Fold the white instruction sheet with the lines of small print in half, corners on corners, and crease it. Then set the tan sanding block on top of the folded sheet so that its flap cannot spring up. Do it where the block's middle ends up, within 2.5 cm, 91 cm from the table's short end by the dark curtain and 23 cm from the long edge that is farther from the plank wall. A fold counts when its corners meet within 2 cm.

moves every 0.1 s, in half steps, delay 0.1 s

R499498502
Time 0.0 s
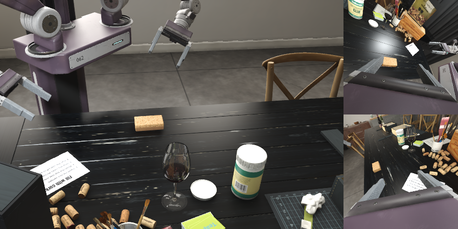C534 R401657494583554488486499401110e356559518 L497646570462553424410459516110e492555628

L496510494499508497500
L491524484496522492500
R502500501 L488536475495532490500
L486540472494534487500
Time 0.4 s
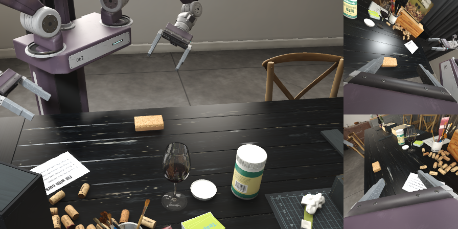C534 R401656495583554488486499401110e356559518 L496650567457553427411463526110e494558626

L486540472494534487500
L486538474494534487500
L486538474496534488500
L486538474494534487500
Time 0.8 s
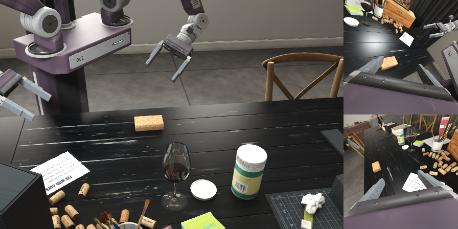C534 R401657494583554488486499401110e356559518 L493658561444554437418472549110e499566617

L486540472494534487500
L488540475494534485500
R502514488501508503500 L488540475494532485500
R507540468504522508500 L488538475494532487500
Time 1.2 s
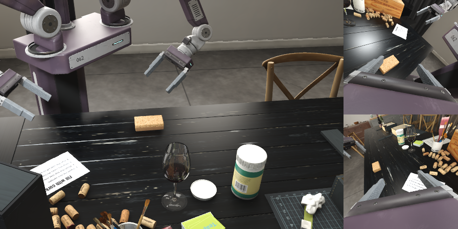C534 R401657494583554488486499401110e356559518 L490666556435558450430481569110e501575608

R507558456505532510500 L488538475496534488500
R506564453505536510500 L490540473496534488500
R506566453505538510500 L489540475494534487500
R506566453506538513500 L489540475494532487500
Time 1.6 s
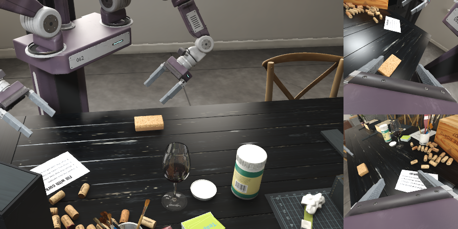C534 R403669485575560472465501406110e357564513 L488675550430562465448489585110e500585599

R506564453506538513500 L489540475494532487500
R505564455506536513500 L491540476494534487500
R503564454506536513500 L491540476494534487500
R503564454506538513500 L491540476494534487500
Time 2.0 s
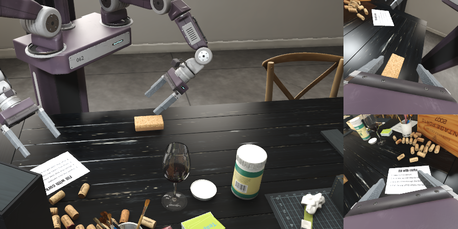C534 R404682475561567458442502418110e361572504 L486683544429567480470496595110e498596591

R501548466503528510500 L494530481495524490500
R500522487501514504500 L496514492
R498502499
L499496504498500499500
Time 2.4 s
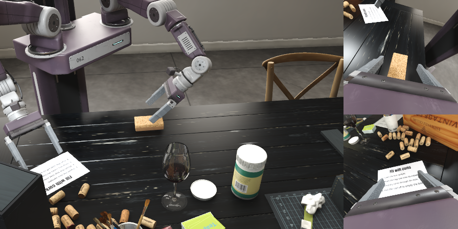C534 R405691469551571451430500428110e368579498 L485689541430571489484500599110e495605586

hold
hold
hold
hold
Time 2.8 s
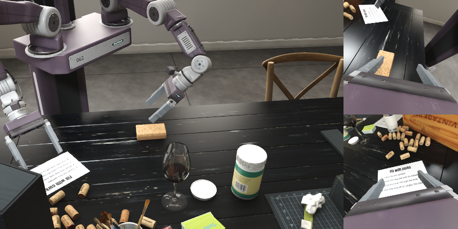C534 R405690469551571451430500429110e368579498 L485688541430571489484500599110e495605586

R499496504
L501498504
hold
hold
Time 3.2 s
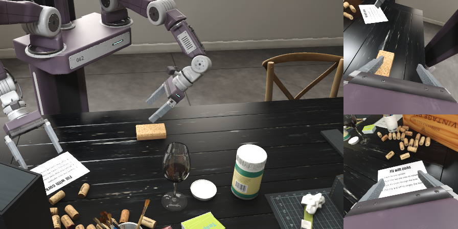C534 R405690469551571451430500429110e368579498 L485688541430571488484500599110e495605586

R502502501 L501498498500498500500
R514524490 L505502479502488494500
R524544479 L513506456504478489500
R525548477 L517510445503472486500
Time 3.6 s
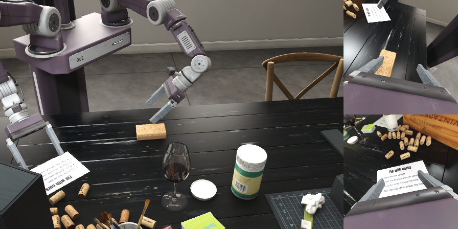C534 R406694468551571451430500428110e369581497 L486689538433573486479500598110e494604586

R519540483 L516514446503472486500
R511528493 L507520460501478490500
R504520499499502502485 L499528472500486494500
L493534483501492496500
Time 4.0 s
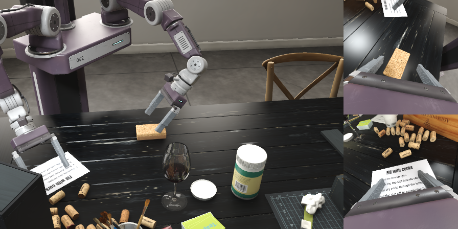C534 R410702464551571451430500429110e374590492 L488693528442578477462500593110e492604584

R499504504500500500471 L489536490
L489534496
R497504501500500500497 L492530497498500499500
R499504502501500503490 L496516499
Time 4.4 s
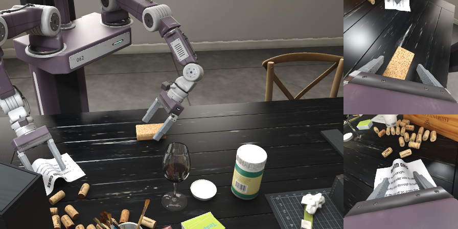C534 R410702464551570450430500429078e374591492 L486700526443579476460499592110e490610582

L498506499
R499504502502500501509
R499504502500500500492 L499498502500500500460
L499498502500500500460
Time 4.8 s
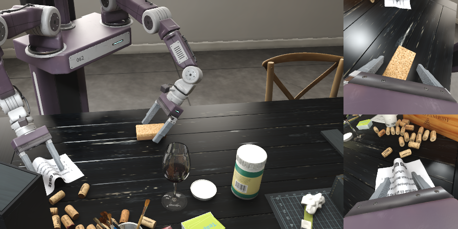C534 R410702464551570450430500429072e374591492 L486702526443579475460500592110e490612582

L500498500500500500460
L500498500500500500471
hold
hold
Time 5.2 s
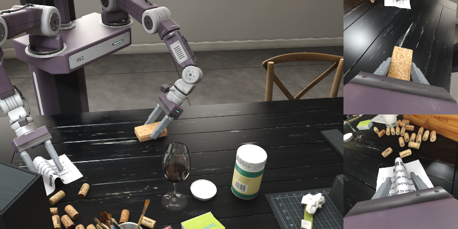C534 R410702464551570450430500429063e374591492 L486702526443579476460500592061e490612582

hold
R499504502501500503503
hold
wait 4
R499498502502500501490 L501474503
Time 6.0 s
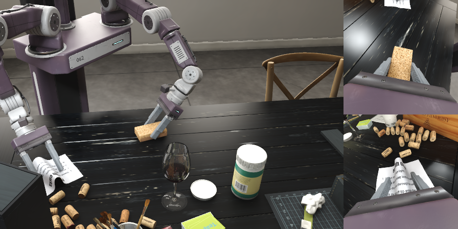C534 R410702464551570450430500429066e374591492 L486702526443579476460500592061e490612582

R499490502502500501490 L503450503500498500500
R499480502500500500490 L514446509500490500500
R501474504499500502490 L528458516500482500500
R501468504499500502490 L545470522500472500500
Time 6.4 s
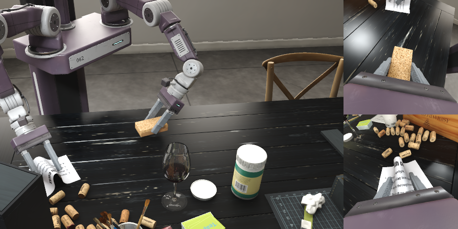C534 R410700464551571451430500429056e374589493 L487694526444579474458500591061e491603583

R501462503500500500490 L557480526500464500500
R499456502498500499490 L562486528500460500500
R497450501498500499490 L564486528500460500500
R499442502500500500490 L564486528500460500500
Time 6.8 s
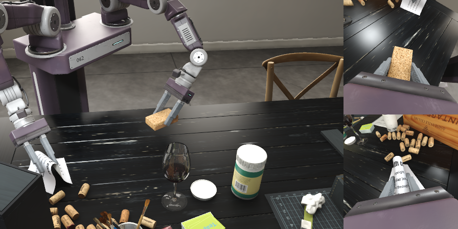C534 R410693464550571450430500429036e375581495 L498690530452579461437500578061e496594589

R501436503501500498490 L564486528500460500500
R501436503500500500490 L564486528500460500500
R499446502500500500492 L564486528501460498500
R499466502500500500492 L564486528501458498500
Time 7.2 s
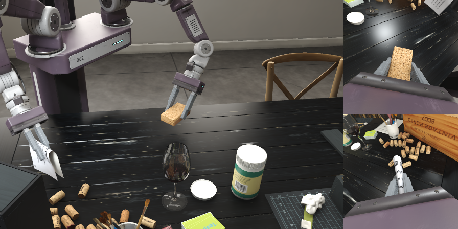C534 R410681464550571450430500429016e376569501 L511687536465578449418500557061e500587596

R499486502500500500495 L564486528500458500500
L564486528500460500500
L565486531500460500500
L565486531500460500500
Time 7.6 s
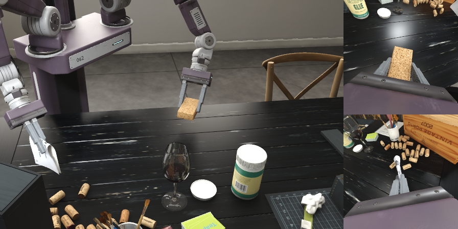C534 R410677464550571450429500429001e377565504 L524685541481579441405500530061e502583603

L565486531500460500500
L565486531501460498500
L561486532501462498500
L540490520500474500500
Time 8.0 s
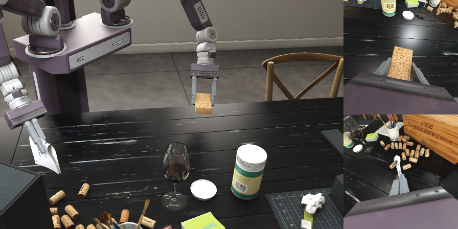C534 R410677464550571450430500429001e377565504 L538682548499579438400500502061e503579608

hold
hold
hold
hold
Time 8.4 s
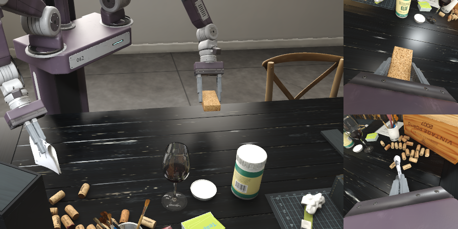C534 R410677464550571450430500429001e377565504 L543681550506579439400500490061e503578609

hold
R541490523504498493500
R582482545510496489500
R605480557515496486500
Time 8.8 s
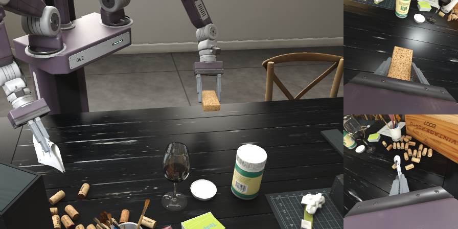C534 R415676467552571452430503429001e379565504 L543681550506579439400500491061e503578609

R607484558515494486500
R607488558515494486500
R605492557515494486500
R604496559516496484500
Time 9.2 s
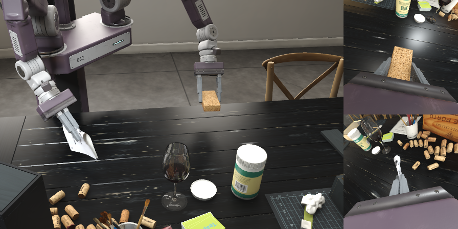C534 R437673478559571462433517428001e394561506 L543681550506579439400500491061e503578609

R605498557516496484500
R605502557516494484500
R605504557515494486500
R605506557515496486500
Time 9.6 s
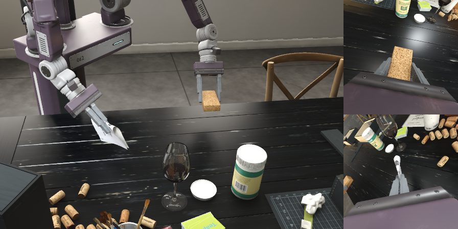C534 R459674490567568472438531428001e411563509 L543681550506579439400500491061e503578609

R605510557515496486500
R605512557516496484500
R603514557516496484500
R601518556515494486500
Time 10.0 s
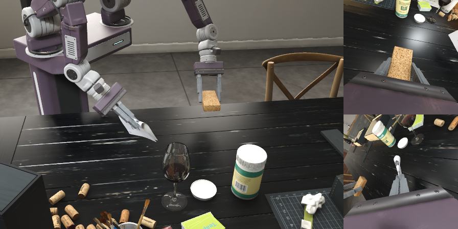C534 R481676501574565481443545431001e427568515 L543681550506579439400500491061e503578609

R602520554513494486500
R602524554513496486500
R598526553515496486500
R586532546515496488500
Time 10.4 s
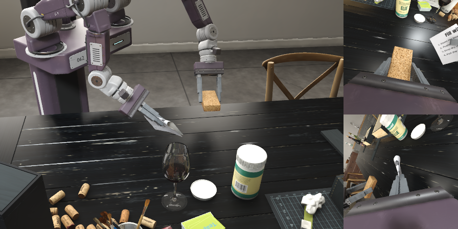C534 R502681513580559489450556434001e441576522 L543681550506579439400500491061e503578609

R570538537512496489500
R540544518507498492500 L497498501
R515550501
R496552488
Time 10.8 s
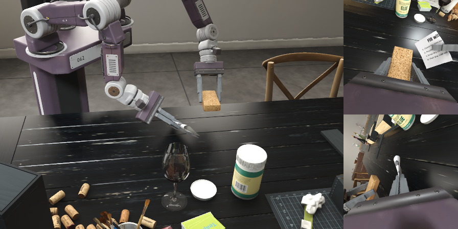C534 R514689519584555495455564438001e449588527 L544681550506579438400500491061e503578609

R490548486500500500522
R491530490
hold
hold
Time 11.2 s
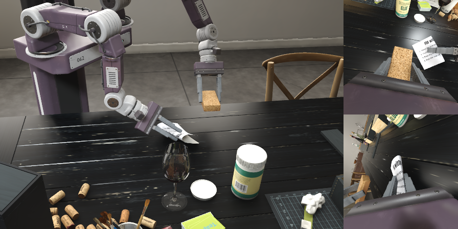C534 R513698516584554495455564438023e450597524 L543681550506579439400500491061e503578609

R496496499500500500530
R492488493496492499500
R483482481491484501533
R484472480488478498500
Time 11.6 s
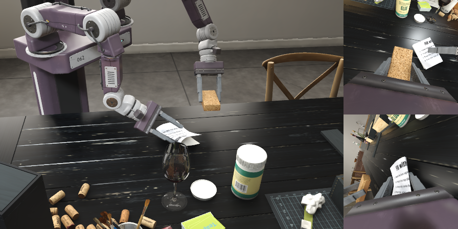C534 R513696516584554498458563435067e449596523 L543681550506579438400500491061e503578609

R479476474487478500511
R482470479486476497500
R478468484486472497487
R476472490484470499500
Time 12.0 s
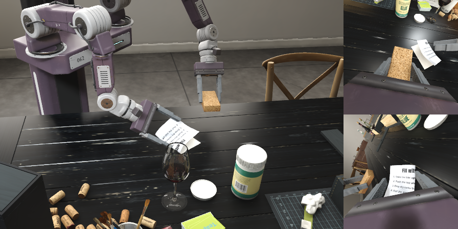C534 R509690511584554506470556423092e443592516 L543681550505579439400500491061e503578609

R476476490482468498474
R479484493482466498500
R481488493482464498487
R484492499482464498500
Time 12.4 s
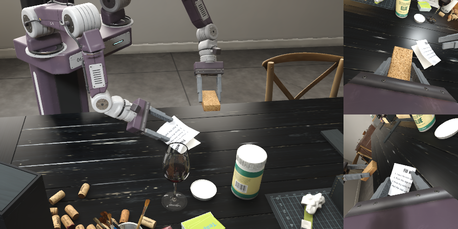C534 R505686510582554519490546412054e437588510 L543681550506579438400500491061e503578609

R485496501482466498487
R486500504482466498500
R488502504481466500487
R489504507481466500500
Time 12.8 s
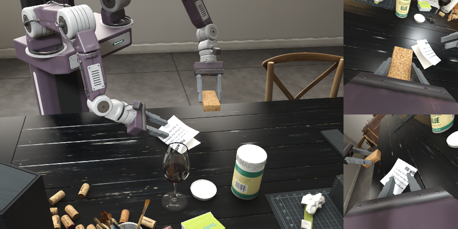C534 R502686509576557531513534407028e434589508 L543681550506579439400500491061e503578609

R491506508482466498487
R491508508482466498500
R491510508482466498485
R491510508482466498500
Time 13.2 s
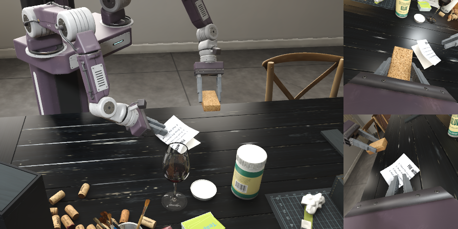C534 R500688510568561541536521409000e433590507 L543681550506579439400500491061e503578609

R491510508482466498500
R489510507480466497500
R489510507479466499500
R490506505481466500500
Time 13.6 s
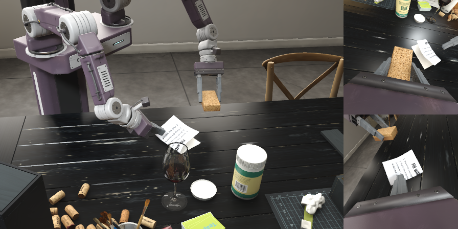C534 R498690512558566548558508419000e434593507 L543681550506579439400500491061e503578609

R489504502484468499500
R491502501490478499500
hold
hold
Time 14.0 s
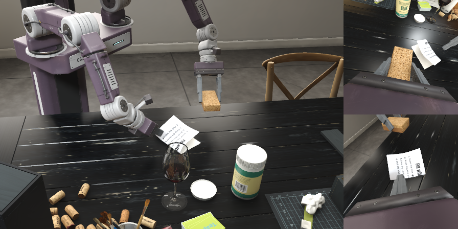C534 R497691512549571551572500431000e436594508 L543681550506579439400500491061e503578609

hold
R497514527497502501500
R496530547
R498536550496502501500
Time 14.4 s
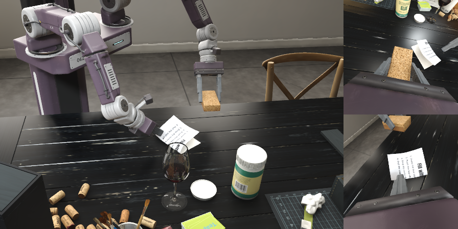C534 R496694515549571550572500430000e436594508 L543681550506579439400500491061e503578609

R497530539
R498526525
R498522512
R501518504
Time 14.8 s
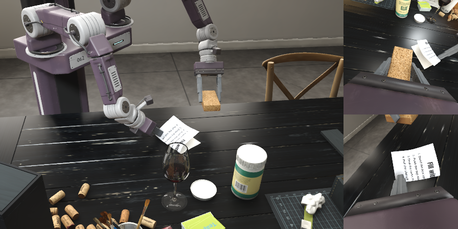C534 R496700522549572549571499430000e440595511 L543681550506579438400500491061e503578609

R501516503500500500518
R505510498
R510506491500500500537
R513508487
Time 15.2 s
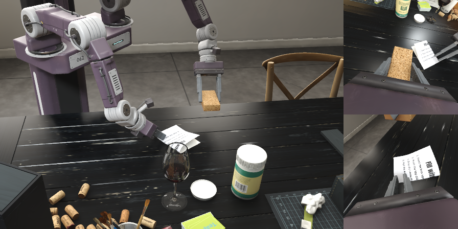C534 R498702521549572549571499430032e440598511 L543681550506579438400500491061e503578609

R513508486499502502518
R517508482497502501500
R516508484497500501519
R517508482
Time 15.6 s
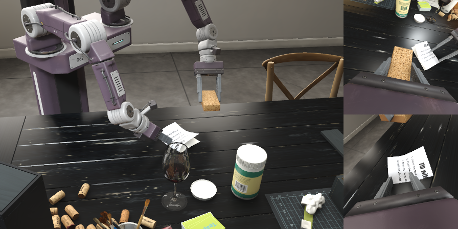C534 R501702518549572549571499430068e440601511 L543681550506579438400500491061e503578609

R514508484498500499519
R516508484
R513508486497502501518
R517508482497502501500
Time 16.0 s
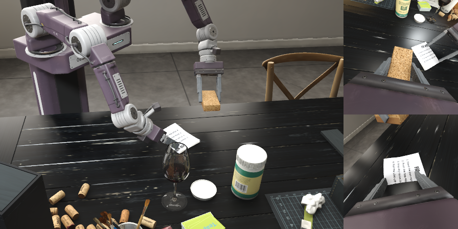C534 R504702515549572550571499430106e440605510 L543681550506579438400500491061e503578609

R522508486498502499500
R547508499499512497500
R576508513501524498500
R593508526501530496500
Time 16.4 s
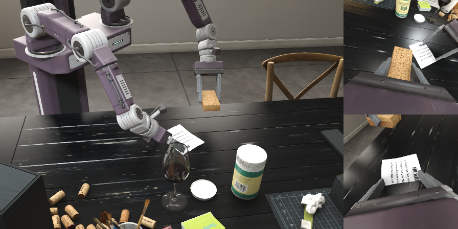C534 R511702514552571548568500426109e441609511 L543681550506579439400500491061e503578609

R596506529501532496500
R594506528501532496500
R594506528501532496500
R592506527501532496500
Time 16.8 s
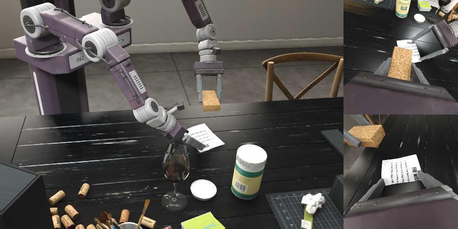C534 R530702519563569536550500414109e448611519 L543681550506579439400500491061e503578609

R586506525501530496500
R555506517501520496500
hold
hold
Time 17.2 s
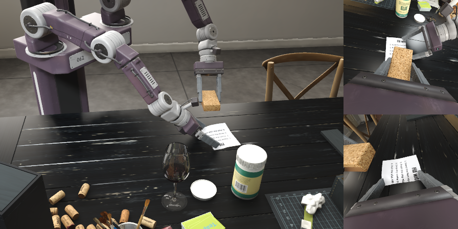C534 R544702523570567526536500407109e452616528 L543681550506579438400500491061e503578609

R499506502
hold
hold
R488488498499500502500 L514514460500490500500
R475468493 L527530421500480500500
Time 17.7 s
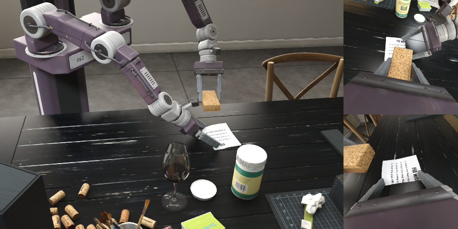C534 R544702523570566526535500406109e452617528 L543681550506579438400500491061e503578609

R459450484499500502500 L532544401501476498500
R441446480499500504500 L530548407499478497500
R429442478499500504500 L523546426499482497500
R424440476498500506500 L516542446499486497500
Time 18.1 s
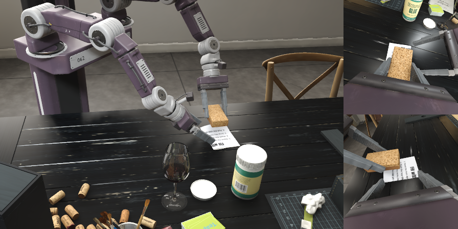C534 R537694520569568525535500406110e451602525 L550690533513579441403499477061e502590598

R422440475 L510536470
R426446477500498506500 L505530485498496499500
R450466485 L502526494
R479486495 L499524496
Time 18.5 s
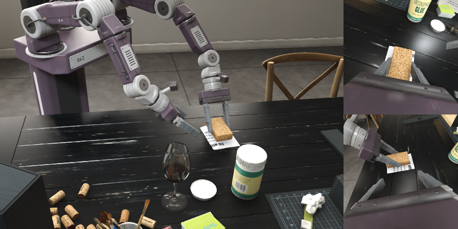C534 R522683515567570524535500406110e444584521 L552698525518579441404500471061e501602594

L499516497
R499498502500500500500
hold
hold
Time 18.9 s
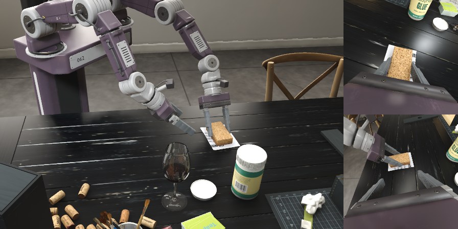C534 R520681514566571525535500406110e443582520 L553701524518579441404499471061e501606594

hold
hold
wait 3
L497498501500500500529
hold
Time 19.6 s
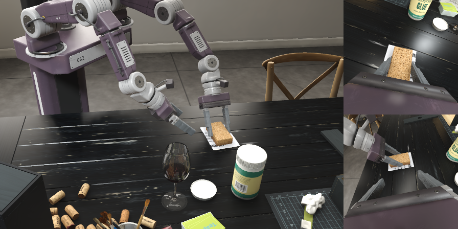C534 R520681514566571525535500406110e443582520 L552701524518579441404499471061e501606594

hold
L497498503
hold
hold
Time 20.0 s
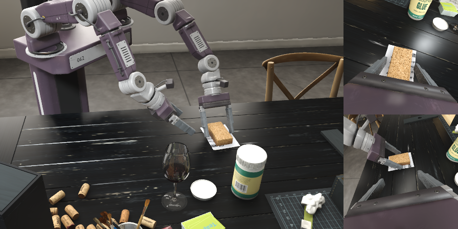C534 R520681514566571525535500406110e443582520 L552701524518579441404499471090e501606594

L496482507501500498510
L492456516
L489434532498500499506
L484428547496500499500
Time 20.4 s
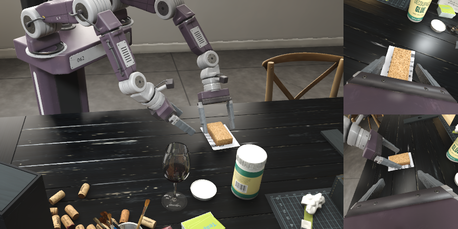C534 R520681514566571525535500406110e443582520 L552696526518579441404500471106e501601594

L478428564492500497500
L473430578490500499500
L472430588488500498504
L471432590488502498500
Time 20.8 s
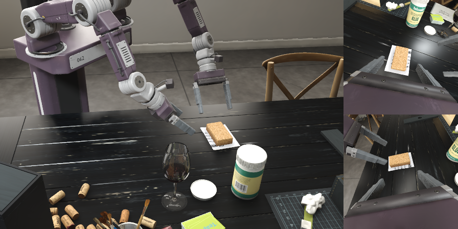C534 R520681514566571525535500406110e443582520 L548681539520575437405500470110e500582601

L476446570491502497500
L485472537
R498498499
L498500499499500502500
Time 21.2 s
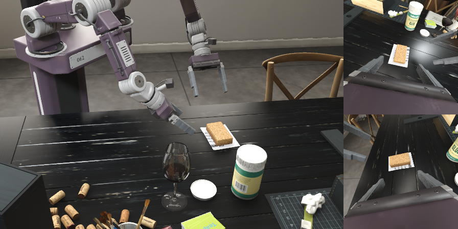C534 R520681514566571525535500406110e443583520 L544672551521571433404501470110e499570611

hold
hold
hold
hold
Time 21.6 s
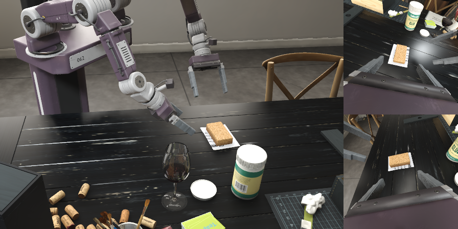C534 R520681514566571525535500406110e443582520 L544673551521571432405500470110e499570611

L497498501
hold
hold
hold
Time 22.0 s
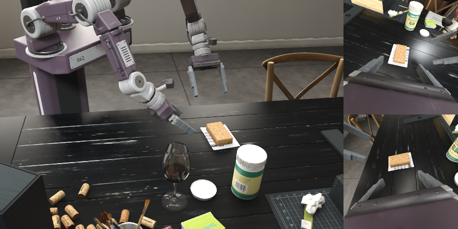C534 R520681514566571525535500406110e443582520 L544673551521571432405500470110e499570611

hold
hold
hold
hold
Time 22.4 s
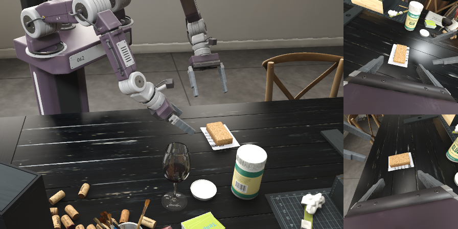C534 R520681514566571525535500406110e443582520 L544673551521571432405500470110e499570611

done
